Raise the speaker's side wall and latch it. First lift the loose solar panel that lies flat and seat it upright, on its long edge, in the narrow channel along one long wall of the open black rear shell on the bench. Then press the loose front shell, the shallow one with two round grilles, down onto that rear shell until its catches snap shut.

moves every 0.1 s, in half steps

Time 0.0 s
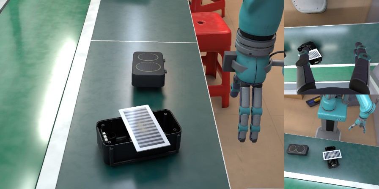C534 R541606394500600500499500400106t500437622i510562623m490562623e587524434

Rt500501500i500499500m500499500
R496514502488508503500t500509500i500491500m500491500
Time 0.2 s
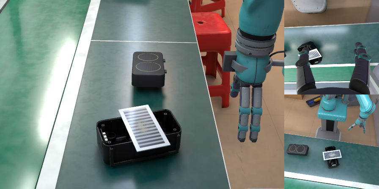C534 R541606394500600500499500400106t500437622i510562623m490562623e587524434

R489534505472520511500t500512500i500488500m500488500
R485544510460532519500t500511499i500489499m500489499
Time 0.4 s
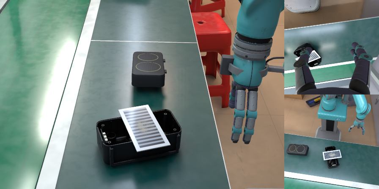C534 R540610394496600491493491401096t500444623i510554624m490554624e588523436

R481544511459540522500t500508499i500490499m500490499
R478542519465548523500t500507500i500489500m500489500
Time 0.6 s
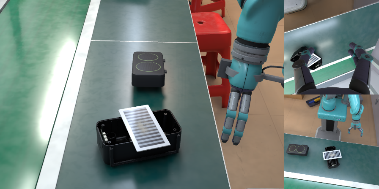C534 R537616395484595475476472407082t500451622i510547623m490547623e589521439

R473544528473554526500t500506500i500488500m500488500
R477538526479550525500t500506500i500488500m500488500
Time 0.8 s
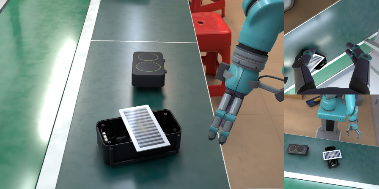C534 R534620399470591471462461416071t500455622i510539623m490539623e589520440

R484528518485538520500t500507500i500488500m500488500
R489522510487528515500t500508500i500488500m500488500
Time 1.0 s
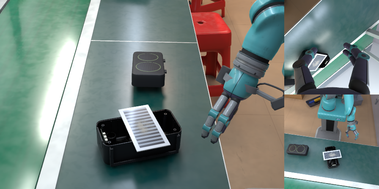C534 R533623400460587471454454424060t500458622i510533623m490533623e588521440

R492522506486526513500t500508500i500488500m500488500
R491528504484530517500t500509500i500488500m500488500
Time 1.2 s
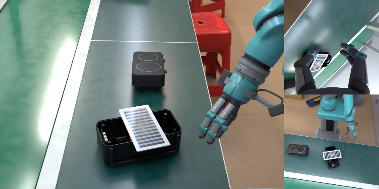C534 R532625401453584471450448431048t500463622i510526623m490526623e587522438

R488536503479542521500t500509500i500495500m500495500
R484542508478552528500t500511500i500495500m500495500
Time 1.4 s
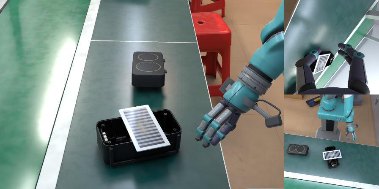C534 R530629401442577474444439445039t500469622i510522623m490522623e585524435

R477544517482556533500t500512500i500497500m500497500
R474544530489558538500t500503499i500496499m500496499
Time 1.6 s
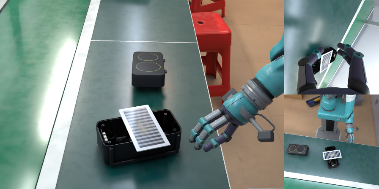C534 R527634404429568483442429461030t500476622i510520623m490520623e582530428

R473542541493560541500t500513496i500488497m500488497
R477540544495560545500t500503500i500498500m500498500
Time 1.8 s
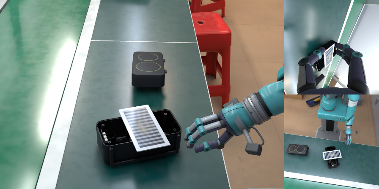C534 R525638409417556498446420475020t500480621i510514622m490514622e580538420

R479540541492558548500t500512497i500493498m500493498
R486542535489554547500t500499501i500505501m500505501
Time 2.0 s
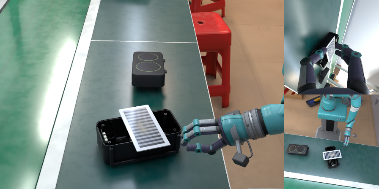C534 R522642413410542514456411487015t500484620i510513622m490513622e578549412

R490542536485548547500t500498501
R493538532485540543500
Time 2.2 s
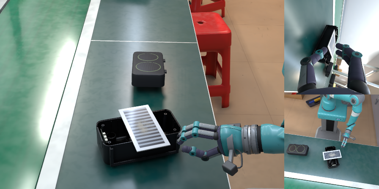C534 R522646417408528528471404499021t500482621i510517622m490517622e577561406

R491534528489528532500
R489526523492518520500
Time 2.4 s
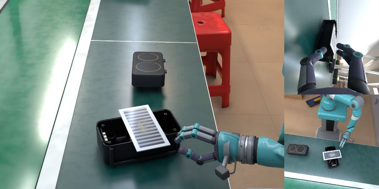C534 R521649420408520535480402505023t500481622i510518623m490518623e576571404

R485518516496510511500
R487510510498504505500
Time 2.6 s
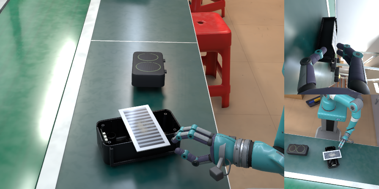C534 R519650422409517538484402506023t500481622i510518623m490518623e575575405

R493504503
hold
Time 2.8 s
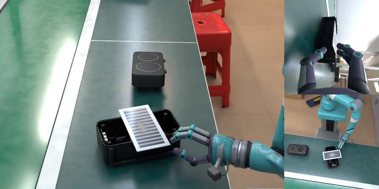C534 R519651422409517537484401507024t500481622i510518623m490518623e574575405

R500500500
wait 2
R486498504
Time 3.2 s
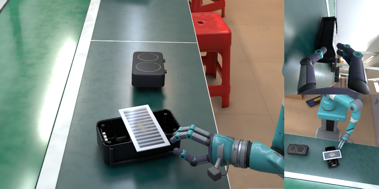C534 R519651422409517537484401507024t500481622i510518623m490518623e574575405

R474498510
R468498513
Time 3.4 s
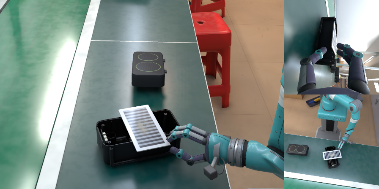C534 R516650423409517537484401507024t500481622i510518623m490518623e572575407

R472498511
R477500508
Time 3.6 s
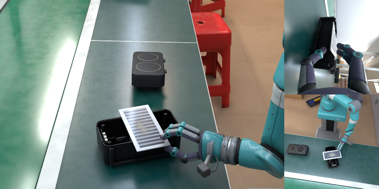C534 R513650424409517538484401507024t500481622i510518623m490518623e570575408

R484500508
hold
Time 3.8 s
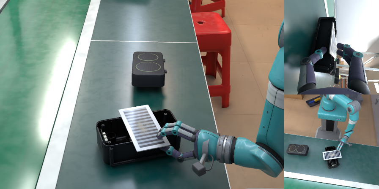C534 R511650425409517538484401507024t500481622i510518623m490518623e569575410

R498500501
hold
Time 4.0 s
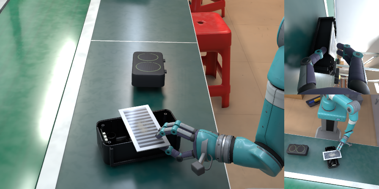C534 R511650425409517537484401507024t500481622i510518623m490518623e569575410

hold
Rt500503500i500497500m500497500
Rt500504500i500496500m500496500
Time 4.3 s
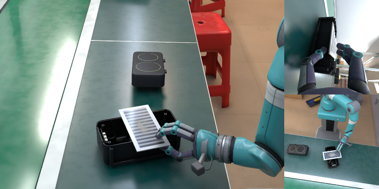C534 R511650425409517537484401507021t500482622i510517623m490517623e569575410

hold
Rt500504500i500496500m500496500
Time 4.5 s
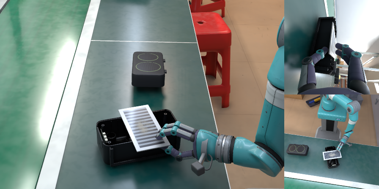C534 R511650425409517537484401507017t500484622i510515623m490515623e569575410

Rt500504500i500496500m500496500
Rt500504500i500496500m500496500
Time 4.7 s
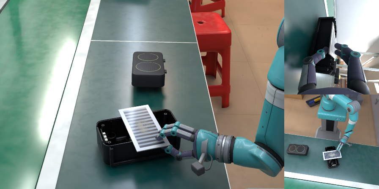C534 R511650425409517537484401507012t500487622i510513623m490513623e569575410

Rt500504500i500496500m500496500
Rt500504500i500496500m500496500
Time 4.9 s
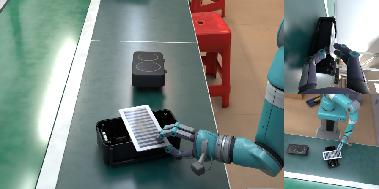C534 R511650425409517537484401507007t500489622i510511623m490511623e569575410

Rt500504500i500496500m500496500
Rt500504500i500496500m500496500
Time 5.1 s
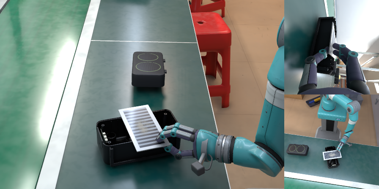C534 R511650425409517537484401507003t500491622i510508623m490508623e569575410

Rt500504500i500496500m500496500
Rt500500501i500496500m500496500
Rt500501500i500499500m500499500
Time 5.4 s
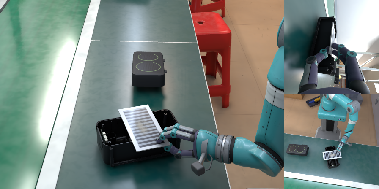C534 R511650425409517537484401507001t500492623i510507623m490507623e569575410

Rt500513494i500491496m500491496
Rt500524484i500483490m500483490
Rt500529478i500477486m500477486
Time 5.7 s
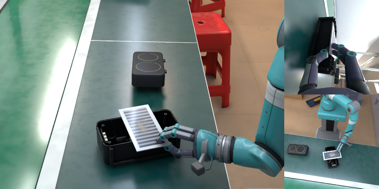C534 R511650425409517537484401507000t500494622i510506623m490506623e569575410

R500494500
R498466501m500477486
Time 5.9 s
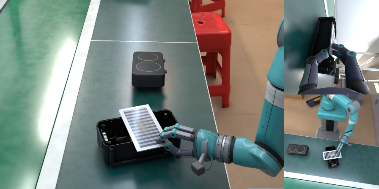C534 R511650425409517537484401507000t500495621i510505622m490505622e569575410

R498438501501498497500
R498428501503496496500t500527480i500477486
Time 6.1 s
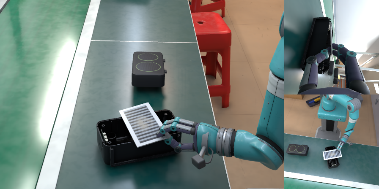C534 R511644425409518537484402506000t500495621i510505622m490505622e569569411

R498432501506492495500
R496448500515484490500
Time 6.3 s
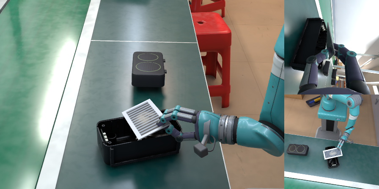C534 R510637425408519535481402504000t500496620i510506623m490506623e570561413

R496464502522474485500t500525482i500476485
R496478502526466481500
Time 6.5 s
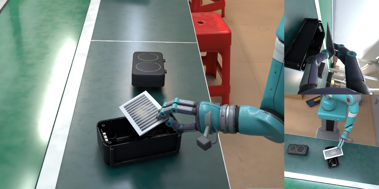C534 R510633425406521528476403494000t500496620i510506623m490506623e570555416

R497486504530462479500
R500492504532460478500
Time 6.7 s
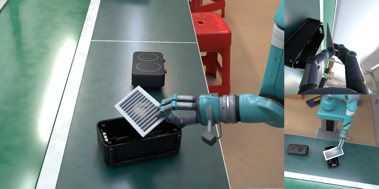C534 R510631425405526517471406480000t500496620i510506623m490506623e569551420

R503496505531458476500
R503496507531458476500
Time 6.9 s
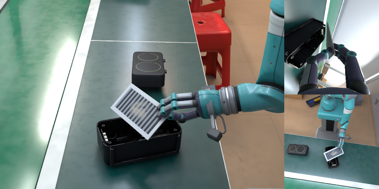C534 R510631425406533506467412465000t500496620i510506623m490506623e568547425

R502494508530456479500
R501494506529454482500
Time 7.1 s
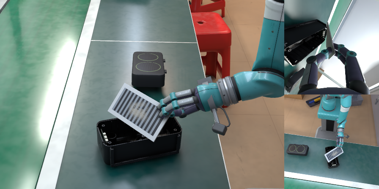C534 R510630426409540496467420450000t500496620i510506623m490506623e567542431

R501494506530454484500
R503492507531452485500
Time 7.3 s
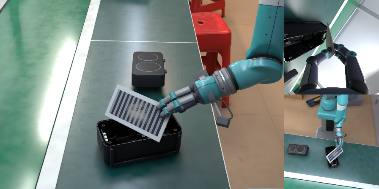C534 R510630426413547486472428437000t500496620i510506623m490506623e567538438

R503490507530452488500
R505490506531450490500
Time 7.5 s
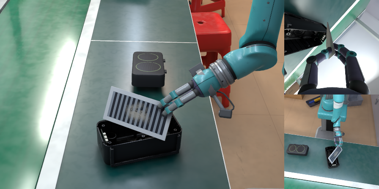C534 R511629427417551479478434428000t500496620i510506623m490506623e568534444

R506492504531450492500t500525483m500476485
R508494503532452494500
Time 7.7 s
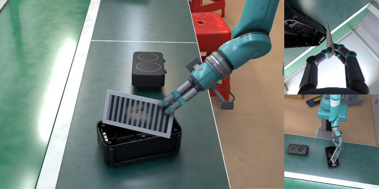C534 R512629427423557470490444418000t500496620i510506623m490506623e570531449

R510496502532452494500
R512496501532452494500
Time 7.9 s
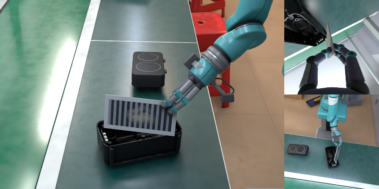C534 R513628427432564464507457410000t500496620i510506623m490506623e571529452

R512498503533456495500
R510500506531460496500
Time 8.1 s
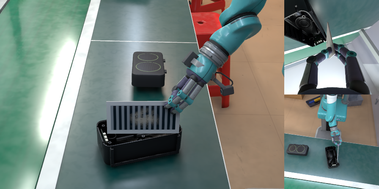C534 R514628428440570461521467408000t500496620i510506623m490506623e573527454

R506500508530466497500
R502500510526474499500
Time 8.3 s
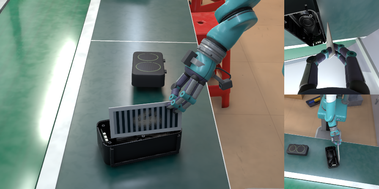C534 R515628429445575462533477408000t500496620i510506623m490506623e574526455

R502500508518482500500
R502500504509490500500
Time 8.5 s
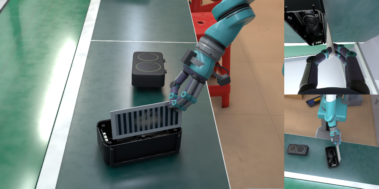C534 R515628430448577464540484410000t500496620i510506623m490506623e575526455

hold
Ri500475484m500475484
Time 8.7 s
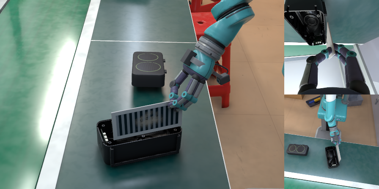C534 R516628430449578464541485410000t500496620i510506623m490506623e575526455

hold
hold
R500506500497498499500
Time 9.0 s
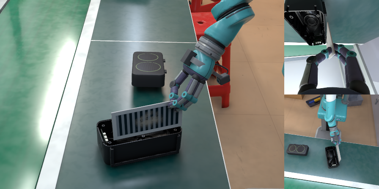C534 R516628430449578464541485410000t500496620i510506623m490506623e575526455

R500512500496496500500
R498514501494496501500
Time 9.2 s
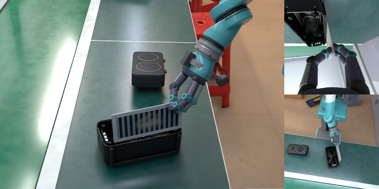C534 R516630430449577461543483411000t500496620i510506623m490506623e573527456

R500512500
R501506502498498501500t500524484
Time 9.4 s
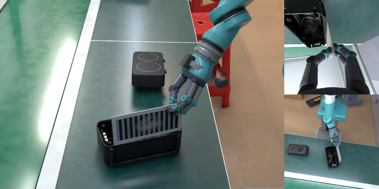C534 R516631430450577460543482411000t500496620i510506623m490506623e572528456

hold
hold
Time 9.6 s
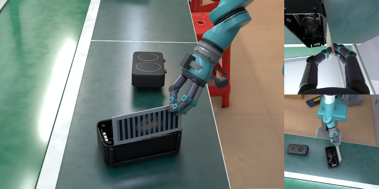C534 R516631430450576460544482412000t500496620i510506623m490506623e572528456

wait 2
R498508501
R499514503
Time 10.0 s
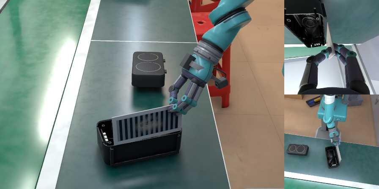C534 R516632430450576460544482412000t500496620i510506623m490506623e571529456

R497512504
R498504505
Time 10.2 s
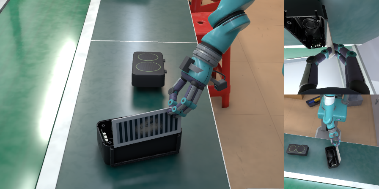C534 R515633430450576460544482412000t500496620i510506623m490506623e570530456

R498500505500502500500
R500500504
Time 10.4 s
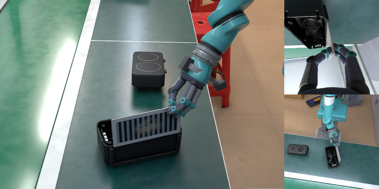C534 R515633431450576460543482412000t500496620i510506623m490506623e570530457

R499504503
R498508501
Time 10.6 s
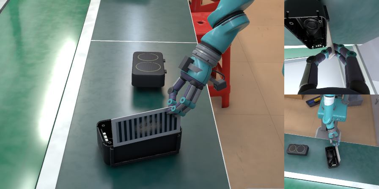C534 R515634431449576460543482411000t500496620i510506623m490506623e570530457

R495508498
R495504498
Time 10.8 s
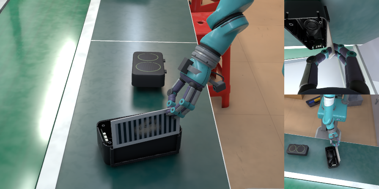C534 R515635431449576460543482411000t500496620i510506623m490506623e569531457

R497504499499500503500
R500508500
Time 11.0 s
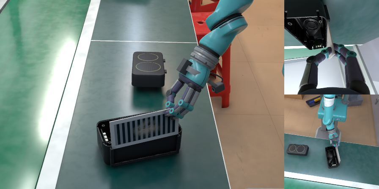C534 R514635431449576460543482411000t500496620i510506623m490506623e568531457

R503514501498500505500
R504516500498498505500
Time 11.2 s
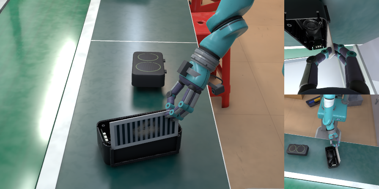C534 R515636431448575459543482412000t500496620i510506623m490506623e567532457

hold
Rt500523485i500474483m500475483
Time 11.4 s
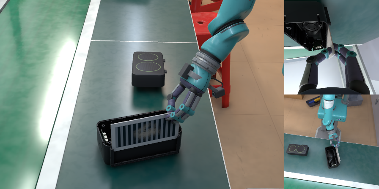C534 R515638431447574459544482412000t500496620i510506623m490506623e566533457

R500500500
hold
hold
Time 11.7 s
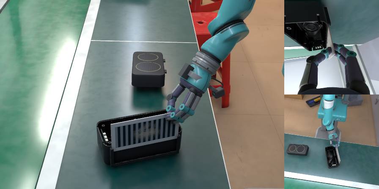C534 R515638431447574459544482412000t500496620i510506623m490505622e566533457

hold
R503508501
R503516501499500503500
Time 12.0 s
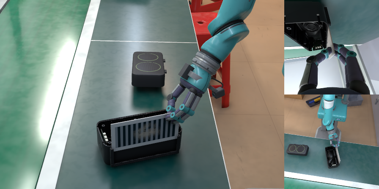C534 R515638431447574459544482412000t500496620i510506623m490505622e566534457

R500522500
R500526500
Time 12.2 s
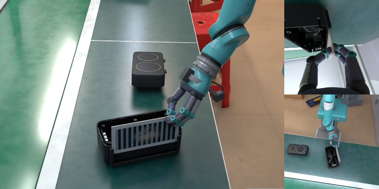C534 R515641431447574458544483412000t500496620i510506623m490505622e564536456

R500526500
R500526500
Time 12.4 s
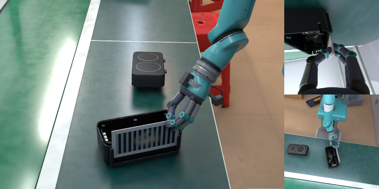C534 R515644431447574458544483412000t500496620i510506623m490505622e562538456

R500522500
R500518500
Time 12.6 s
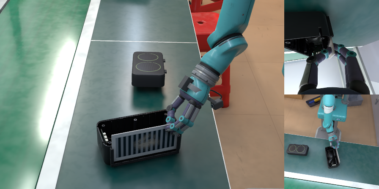C534 R515646431446573458545483412000t500496620i510506623m490505622e561540456

R500512500
R500508500
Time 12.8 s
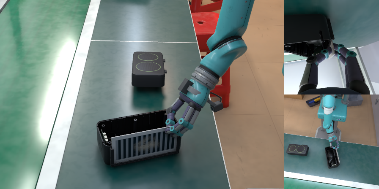C534 R515648431447574458544483412000t500495620i510506623m490505622e560542456

hold
hold
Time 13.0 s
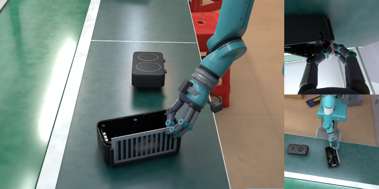C534 R515648431446573458545483412000t500496620i510506623m490505622e560542456

R501500502502500499500t500518490i500479488m500480488
R503498501t500506498i500492497m500493497
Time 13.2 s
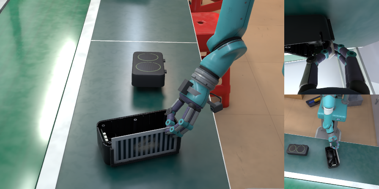C534 R515648431447574459544483412000t500495621i510506623m490506623e560542456

R504494503t500499500i500501500m500501500
R504486505t500498500i500502500m500502500
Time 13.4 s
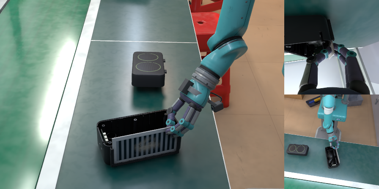C534 R515648431447574459544483412000t500494621i510506623m490506623e560541456

R505468511500504500500t500497499i500503499m500503499
R505454520501510497500t500497499i500503499m500504499
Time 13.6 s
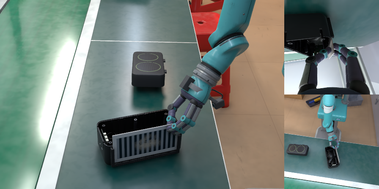C534 R516645432446574460544483412002t500492621i510508623m490508623e562539457

R498452538503522492500t500487501i500513500m500513500
R489458556506536488500t500479501i500523499m500520500
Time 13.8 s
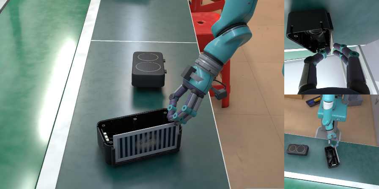C534 R516639436445576464537483409009t500489621i510512623m490512622e566533458

R482468570508550483500t500473501i500528499m500525500
R481474582507560477500t500471501i500527500m500527501
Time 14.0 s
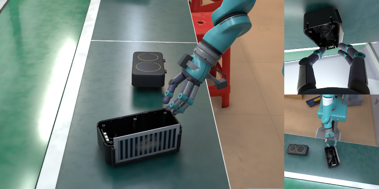C534 R514636443445580475520484403039t500473622i510528623m490526623e570530459

R484480587503564474500t500471500i500526500m500528500
R487484588500566471500t500474500i500526500m500529500
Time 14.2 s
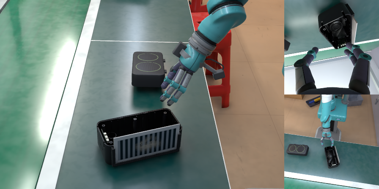C534 R513634450447584486501484401065t500460623i510540623m490538624e572527460

R485488594498568472500t500484500
R482492597497568470500
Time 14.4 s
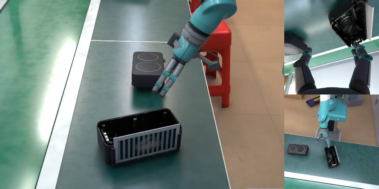C534 R512633462456590500470485406104t500441623i510560623m490560624e573527462

R480496602494568469500t500495499i500503500
R478502603490566469500
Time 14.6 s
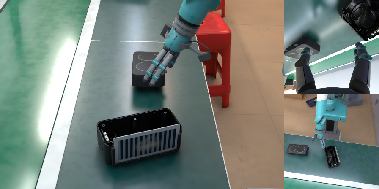C534 R510632473467594507447487416106t500439623i510563623m490563623e571528466

R476512604486566471500
R475518602482566471500
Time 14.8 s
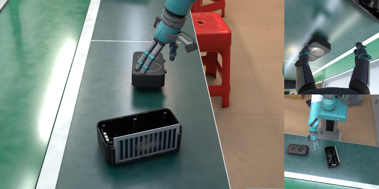C534 R509633481476597509432489428106t500437622i510563623m490563623e567533471

R475526602478564473500
R475532602476562478500
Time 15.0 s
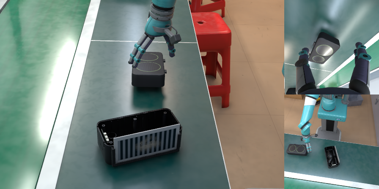C534 R506635492488599506416493447106t500436622i510563623m490563623e562541478

R481536600476562483500
R486538593478558486500
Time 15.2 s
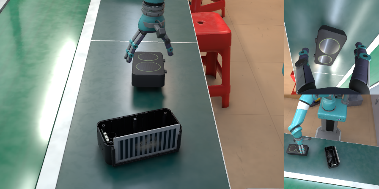C534 R504640505498600496404497474106t500436622i510563623m490563623e559551486

R495540573481546489500
R501538553488534493500
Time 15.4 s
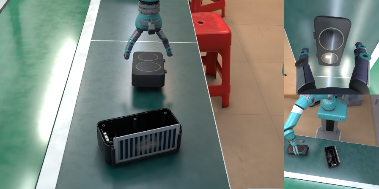C534 R503643512500600491401499488106t500436622i510563623m490563623e557561493

R501530530494520496500
R500524513497508499500
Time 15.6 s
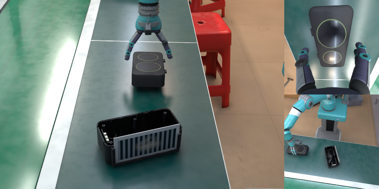C534 R504647517502599486400502499106t500436622i510563623m490563623e557567496

R499514503
R500504500501500502500
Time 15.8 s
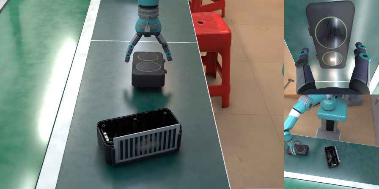C534 R504649517502599485400502501106t500436622i510563623m490563623e556569497

hold
hold
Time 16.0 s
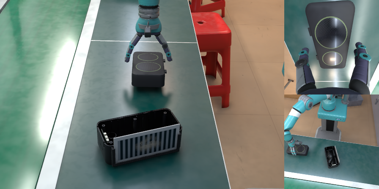C534 R504649517501599486400501501106t500436622i510563623m490563623e557568497

hold
R497512499
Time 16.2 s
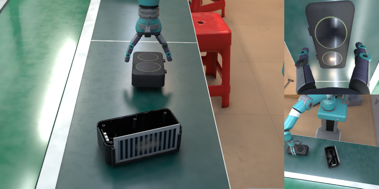C534 R504649517501599486400501501106t500436622i510563623m490563623e557568497

R498522496
R498522496
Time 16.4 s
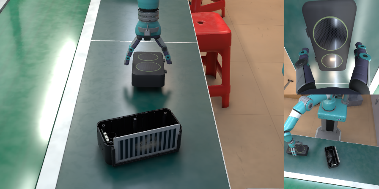C534 R503652517501599486400501501106t500436622i510563623m490563623e556570497

R499514498
R499508498
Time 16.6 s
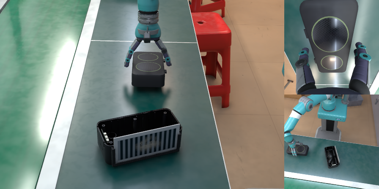C534 R503653517501599486400501501106t500436622i510563623m490563623e556571497

hold
hold
hold
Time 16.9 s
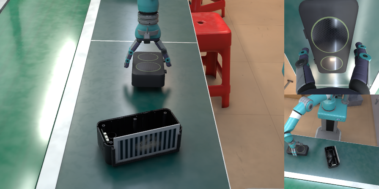C534 R503654517501599486400501501106t500436622i510562623m490563623e556571497

Rt500506500i500495500m500495500
hold
Rt500505500i500496500m500496500
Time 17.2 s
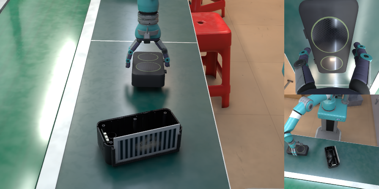C534 R503654517501599486400501501102t500442622i510558623m490558624e556571497

Rt500504500i500496500m500496500
Rt500503500i500496500m500496500
Rt500503500i500496500m500496500
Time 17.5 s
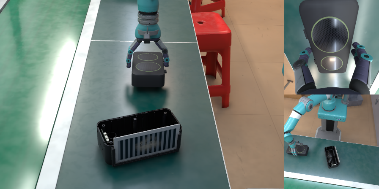C534 R503654517501599486400501501097t500444622i510555624m490555624e556571497

Rt500503500i500496500m500496500
Rt500503500i500496500m500496500
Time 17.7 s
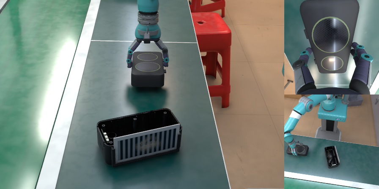C534 R503654517501599486400501501094t500445622i510553623m490553624e556571497

Rt500498500i500501500
Rt500512502i500491501m500492501
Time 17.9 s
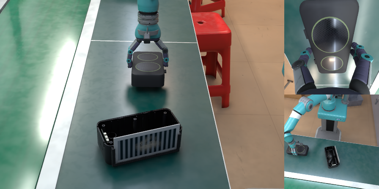C534 R503654517501599486400501501093t500445622i510552623m490552623e556571497

Rt500528502i500480502m500481502
Rt500540498i500470500m500472501
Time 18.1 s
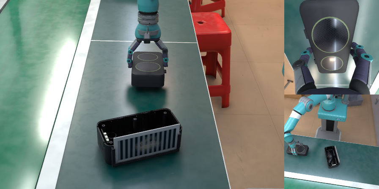C534 R503654517501599486400501501090t500447623i510551624m490551624e556571497

R498488492499504498500m500471501
R494466478501510497500t500539496i500469499m500469499
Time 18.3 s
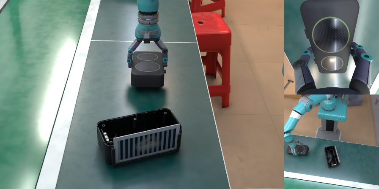C534 R503653517501599486400501501089t500448623i510551624m490551624e556571496

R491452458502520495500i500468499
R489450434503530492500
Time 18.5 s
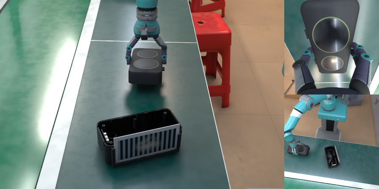C534 R502648512502599486400503508089t500448623i510551624m490551624e556566494

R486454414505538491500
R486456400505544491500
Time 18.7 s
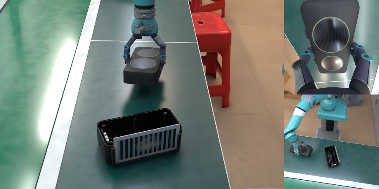C534 R501643504504599488403506522089t500448623i510551624m490551624e555561488

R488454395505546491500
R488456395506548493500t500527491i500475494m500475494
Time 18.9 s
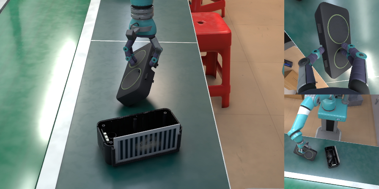C534 R499638492505599489408508538031t500480621i510525624m490526623e555556482

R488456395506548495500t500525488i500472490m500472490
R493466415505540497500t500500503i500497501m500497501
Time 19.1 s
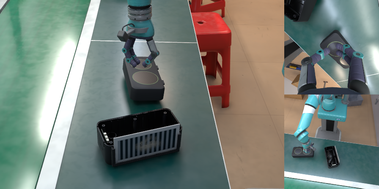C534 R498634481505599491416509554005t500493615i510512619m490512619e555552475

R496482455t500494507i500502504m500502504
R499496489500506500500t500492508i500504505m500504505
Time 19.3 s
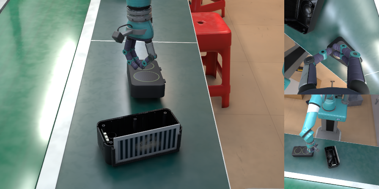C534 R498631476504600492421508561007t500491620i510511622m490512621e555550472

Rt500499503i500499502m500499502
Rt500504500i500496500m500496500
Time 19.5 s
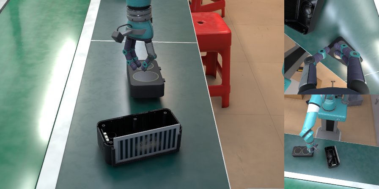C534 R498631476504600492421508561009t500489622i510512623m490513623e555550472

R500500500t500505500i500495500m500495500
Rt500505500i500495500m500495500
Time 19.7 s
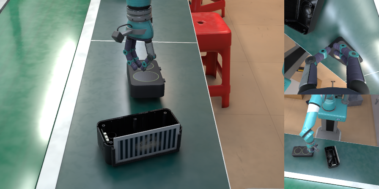C534 R498631476504600492421508561004t500492622i510510623m490510623e555550472

Rt500505500i500495500m500495500
R500502504500498500500t500494500i500504500m500503500
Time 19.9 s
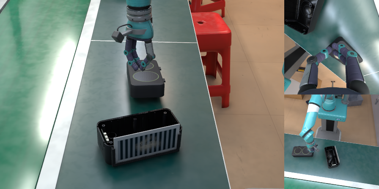C534 R498631476504600492421508561000t500494622i510508623m490508623e555550472

R501510526498480501500t500484500i500513500m500513500
R503522549495462503500t500476500i500522500m500521500
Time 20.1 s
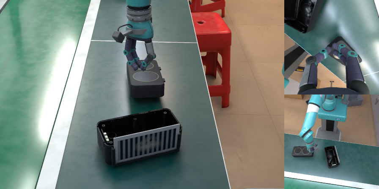C534 R498632478504600492418508557008t500489622i510511623m490511623e555550473

R506528564494454505500t500473500i500526500m500526500
R505528566494452505500t500473500i500528500m500528500
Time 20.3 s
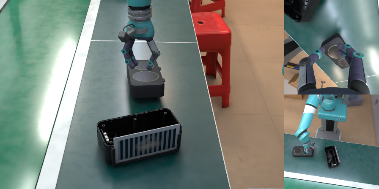C534 R498635484504599490410508542038t500473623i510525624m490525624e555553477

R506528564494452507500t500472499i500529499m500529499
R505528562494452507500t500472499i500529499m500529499
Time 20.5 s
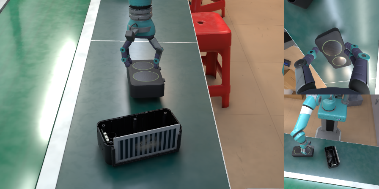C534 R499638491504599488404507525072t500456623i510542624m490542624e555556481

R506528559496454506500t500481499i500520499m500520499
R506528555496460506500t500490500i500511499m500511499
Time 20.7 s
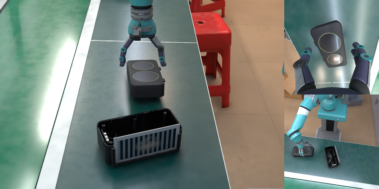C534 R499641497504599487400505508105t500440622i510559624m490559623e554559485

R505526539496470506500t500496500
R504526527498478505500
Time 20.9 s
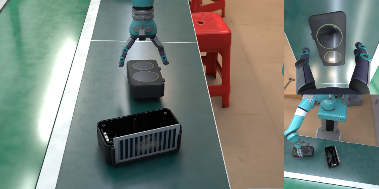C534 R500644502503599486400503497106t500437623i510562623m490562623e555562488

R502522514
R501516506501496502500
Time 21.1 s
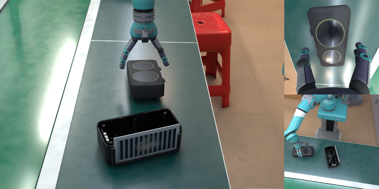C534 R500646504503599486400502492106t500436622i510563623m490563623e554563489

hold
R500504500
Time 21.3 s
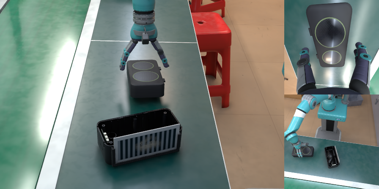C534 R500648504502599486400501491106t500436622i510563623m490563623e554564489

hold
R500500500
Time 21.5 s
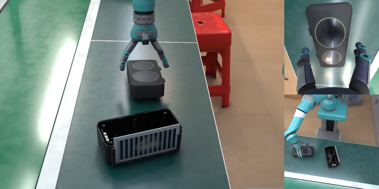C534 R500648504502599486400501491106t500436622i510563623m490563623e554564489

hold
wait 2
R501516497
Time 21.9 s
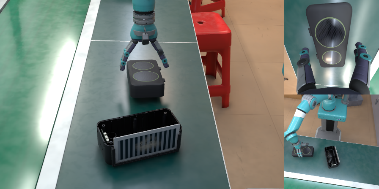C534 R500648504502599486400501491106t500436622i510563623m490563623e554564489

R501530497
R501530497
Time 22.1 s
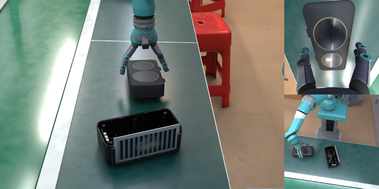C534 R500652504502599486400501491106t500436622i510563623m490563623e554566489

R501520497
R499510498
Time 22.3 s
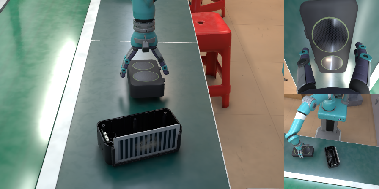C534 R501653503502599486400501491106t500436622i510563623m490563623e553567489

hold
R500500500
hold
Rt500505500i500495500m500495500
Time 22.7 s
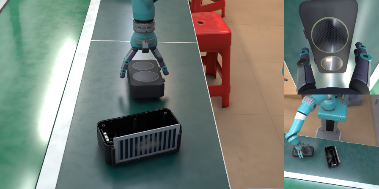C534 R501654503502599486400501491106t500436622i510563623m490563623e553567489

Rm500494500
Ri500495500m500495500
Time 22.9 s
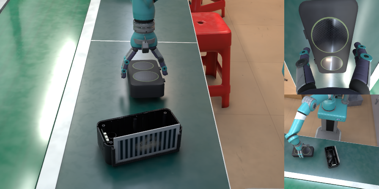C534 R500654503502599486400501491104t500440623i510558623m490558623e553567489

Rt500503499i500495500m500495500
Rt500503500i500495500m500495500
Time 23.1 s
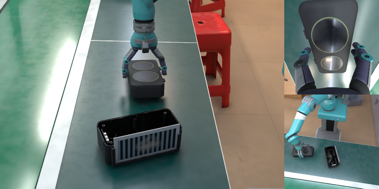C534 R500653503502599486400501491100t500441623i510556623m490556623e553567489

Rt500504500i500495500m500495500
Rt500504500i500496500m500495500
Ri500496500m500495500
Rt500500501i500499500m500499500
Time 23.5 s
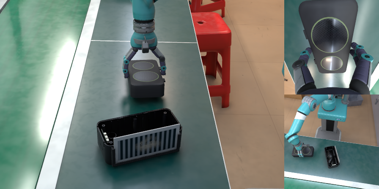C534 R500653503502599486400501491093t500444622i510551623m490551623e553567489

Rt500514503i500490502m500490502
Rt500530502i500479501m500479501
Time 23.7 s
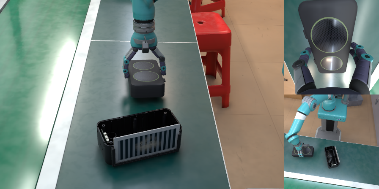C534 R501653503502599486400501491092t500444623i510550623m490550623e553567489

Rt500541498i500471500m500470500
R500498500t500539498
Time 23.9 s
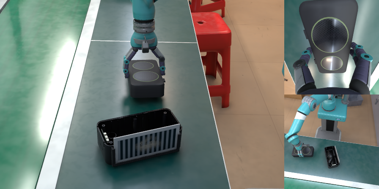C534 R501653503502599486400501491089t500447623i510550624m490550623e553567489

R500486500t500540496i500469498m500468498
R500472500
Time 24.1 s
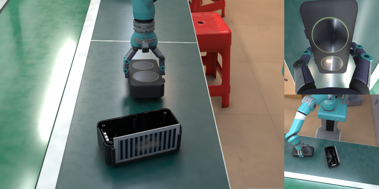C534 R501653503502599486400501491089t500447623i510550624m490550623e554566489

R500468500
R500472500
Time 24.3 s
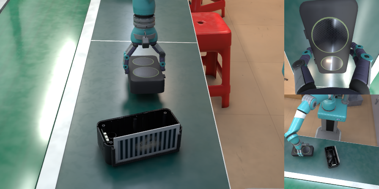C534 R501649503502599486400501491089t500447623i510550623m490550623e554564489

hold
R500494500
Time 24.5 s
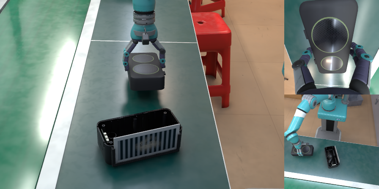C534 R501647503502599486400501491089t500447623i510550623m490550623e554563489

hold
hold
R494470468503520496500
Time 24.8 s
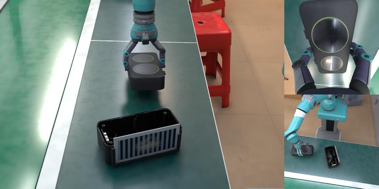C534 R500647503502599486400501491089t500447623i510550623m490550623e554563489

R488444433503540492500
R488432413505550491500
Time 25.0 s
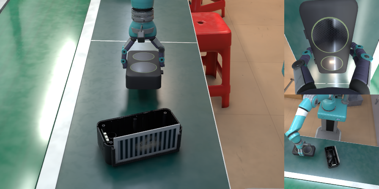C534 R499642497503599487400504505089t500447623i510550623m490550623e554559485

R491436411506552493500
R493442410506552495500
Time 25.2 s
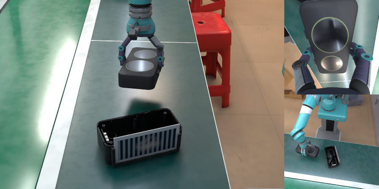C534 R498635487503599489403506524089t500447622i510550623m490550623e555553479

R493452406506554495500
R494462403506556495500
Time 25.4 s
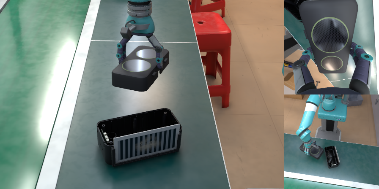C534 R497630478503600491410507543089t500447622i510550623m490550623e556549473

R494474403507558497500
R494486403507558497500
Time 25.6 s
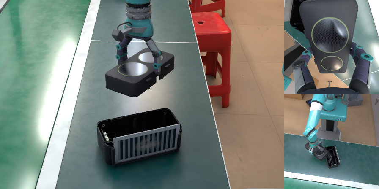C534 R497627467503600493421506561089t500447622i510550623m490550623e556547467

R494498403505558497500
R496510407506554499500
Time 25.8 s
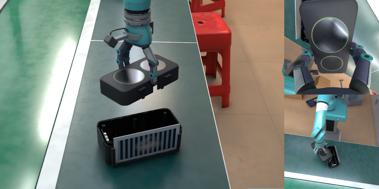C534 R496627457503600495435505576089t500447622i510550623m490550623e556547461

R496516413505552502500
R499520428505544502500
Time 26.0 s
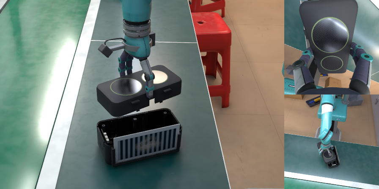C534 R495628448501600497451503587089t500447622i510550623m490550623e556548456

R501522446503532501500
R501520469501520502500
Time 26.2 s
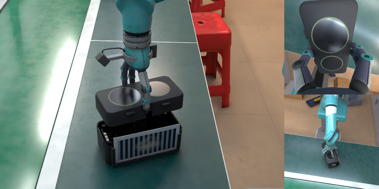C534 R495631442501600499462502593089t500447622i510550623m490550623e555550452

R499514485500510500500
R502508495
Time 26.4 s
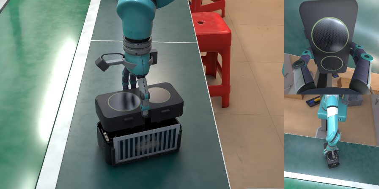C534 R495633440501600499466501594089t500447622i510550623m490550623e555551451

hold
hold
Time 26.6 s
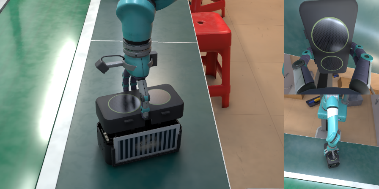C534 R496633439501600499466501594089t500447622i510550623m490550623e555551451

hold
hold
R499510498504500503500
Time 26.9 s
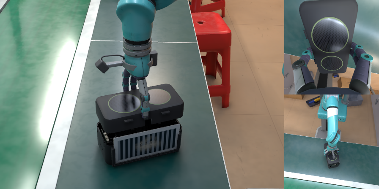C534 R495633439501600499466501594089t500447622i510550623m490550623e555551451

R500520496507500506500
R502524495507500506500
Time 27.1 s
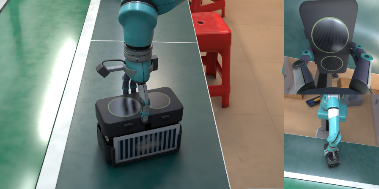C534 R495636439499600502466498594089t500447622i510550623m490550623e555552450

R503522496506502504500
R502518499
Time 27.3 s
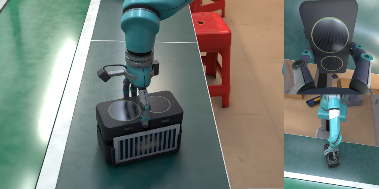C534 R496638439498600504467496594089t500447622i510550623m490550623e555552449

R501512497
R501506497
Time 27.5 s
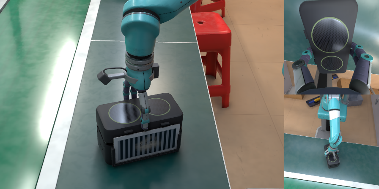C534 R496639439498600504467495594089t500447622i510550623m490550623e554553448

R502502495
R502500495
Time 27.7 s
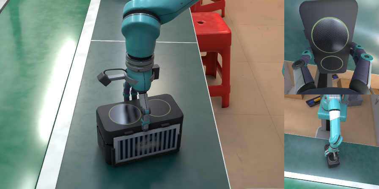C534 R496640438498600504467495594089t500447622i510550623m490550623e554553448

R502498495
R502498499497500499500
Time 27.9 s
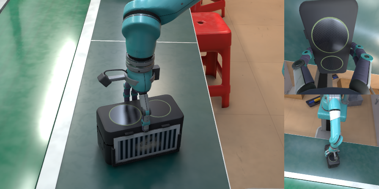C534 R496640437498600504467496594089t500447623i510550623m490550623e555553448

R499502503495500498500
R498504505492500497500
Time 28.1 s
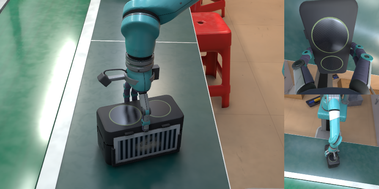C534 R496640438498600502467497594089t500447622i510550623m490550623e554553448

R499504503492500497500
R501504502
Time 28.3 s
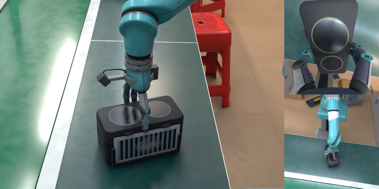C534 R496641438500600499467501594089t500447622i510550623m490550623e554554449

R499504503
hold
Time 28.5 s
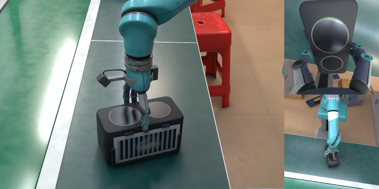C534 R496641438500600499467501594089t500447622i510549623m490550623e554554450

R500500500
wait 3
R500508500
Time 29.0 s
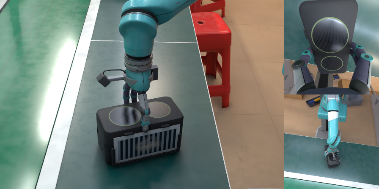C534 R496641438500600499467501594089t500447622i510549623m490550623e554554450

R500516500
R500520500
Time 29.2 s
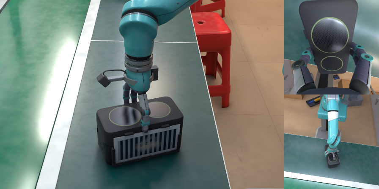C534 R496641438499600499467501594089t500447622i510549623m490549623e553555450

R500526500
R500528500
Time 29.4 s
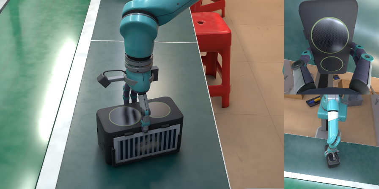C534 R496642438499600499467501594089t500446622i510549623m490549623e553555450

R500530500
hold
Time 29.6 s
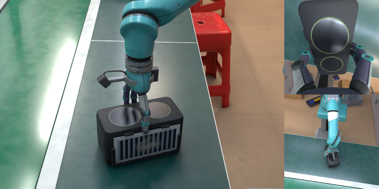C534 R496642438499600499467501594089t500446622i510549623m490549623e553555450

hold
R500520500
R500512500
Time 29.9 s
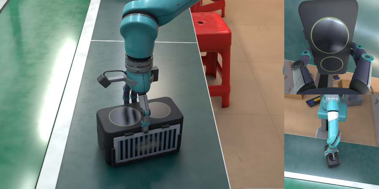C534 R496642438499600499467501594089t500446622i510549623m490549623e553555450

R500512500
hold
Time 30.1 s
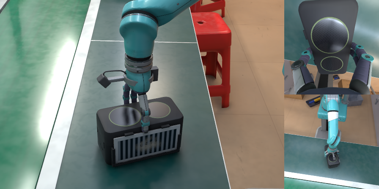C534 R496642438499600499467501594089t500446622i510549623m490549623e553555450

hold
hold
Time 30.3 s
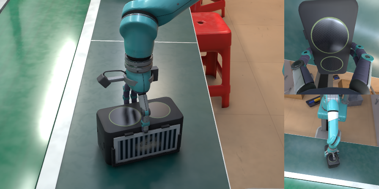C534 R496642438499600499467501594089t500446622i510549623m490549623e553555450

R500504500
R500498500
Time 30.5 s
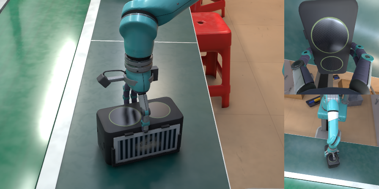C534 R496642438500600499467501594089t500446622i510549623m490549623e553555450

R500494500
R500490500
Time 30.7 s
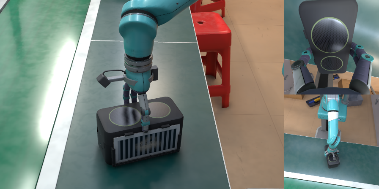C534 R496641438500600499467501594089t500446622i510549623m490549623e554555450

hold
hold
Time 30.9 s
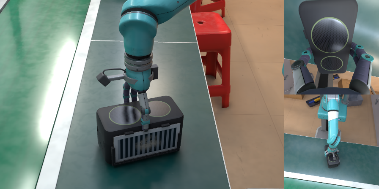C534 R496641438500600499467501594089t500446622i510549623m490549623e554554450

hold
hold
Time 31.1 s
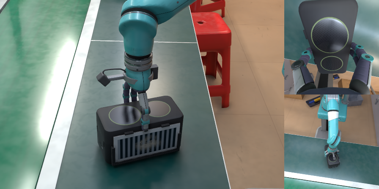C534 R496641438500600499467501594089t500446622i510549623m490549623e554554450

hold
R500502500
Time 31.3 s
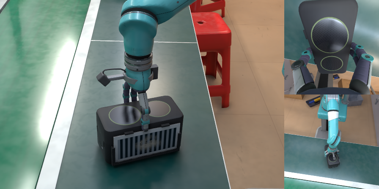C534 R496641438500600499467501594089t500446622i510549623m490549623e554554450

R500508500
hold
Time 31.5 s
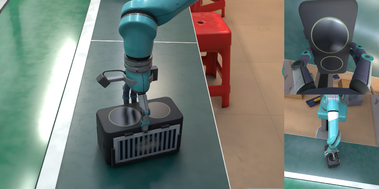C534 R496642438500600499467501594089t500446622i510549623m490549623e553555450

hold
hold
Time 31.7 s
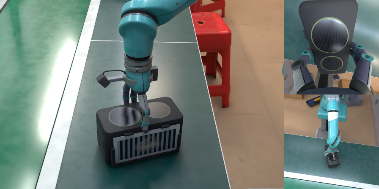C534 R496642438500600499467501594089t500446622i510549623m490549623e553555450

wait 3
Rt500530501i500477501m500477501
R502498499t500510502i500492501m500492501
R502496499t500499500i500501500m500501500
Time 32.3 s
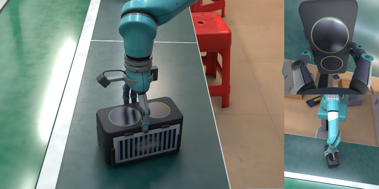C534 R496642438500600499467501594090t500446622i510550623m490550623e553555450

R500488500t500498500i500502500m500502500
R500466500t500497500i500503500m500503500
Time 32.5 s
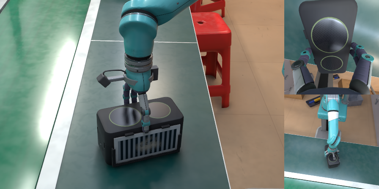C534 R496641438500600499467501594093t500444622i510551623m490551623e554554450

R500442500t500497500i500504500m500504500
R500430500t500491499i500511500m500510500
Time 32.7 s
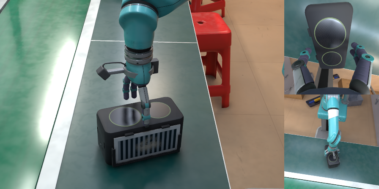C534 R496637438499600499467501594096t500443622i510552623m490553623e555551450

R498426501t500493500m500510500
R501430502t500496500
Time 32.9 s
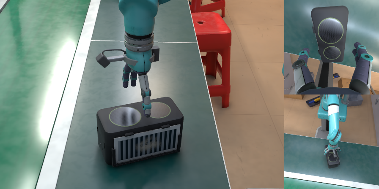C534 R496627438499600499467501594106t500436621i510561623m490561623e557548450

R501438502
R500450500t500501501
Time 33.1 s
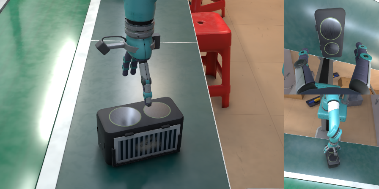C534 R496620438499600499467501594106t500436622i510563623m490563623e558545451

R500464500
R500482500
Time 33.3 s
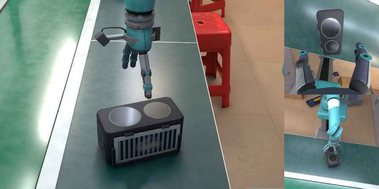C534 R496616438499600499467501594106t500436622i510563623m490563623e559544451

hold
hold
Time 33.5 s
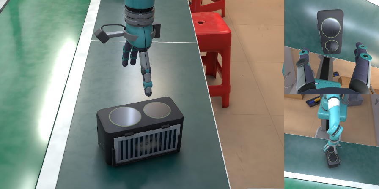C534 R496615438499600499467501594106t500436622i510563623m490563623e559544451

hold
hold
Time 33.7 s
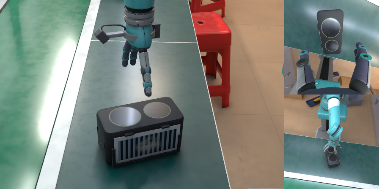C534 R496615438500600499467501594106t500436622i510563623m490563623e559544451

hold
hold
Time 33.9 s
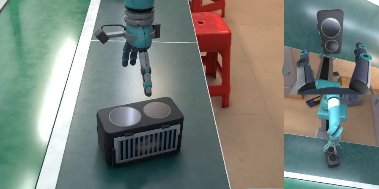C534 R496616438500600499467501594106t500436622i510563623m490563623e559544451

hold
hold
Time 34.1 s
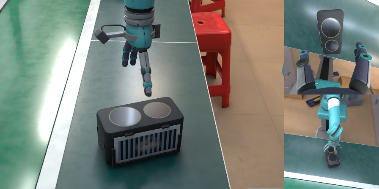C534 R496616438500600499467501594106t500436622i510563623m490563623e559544451

done
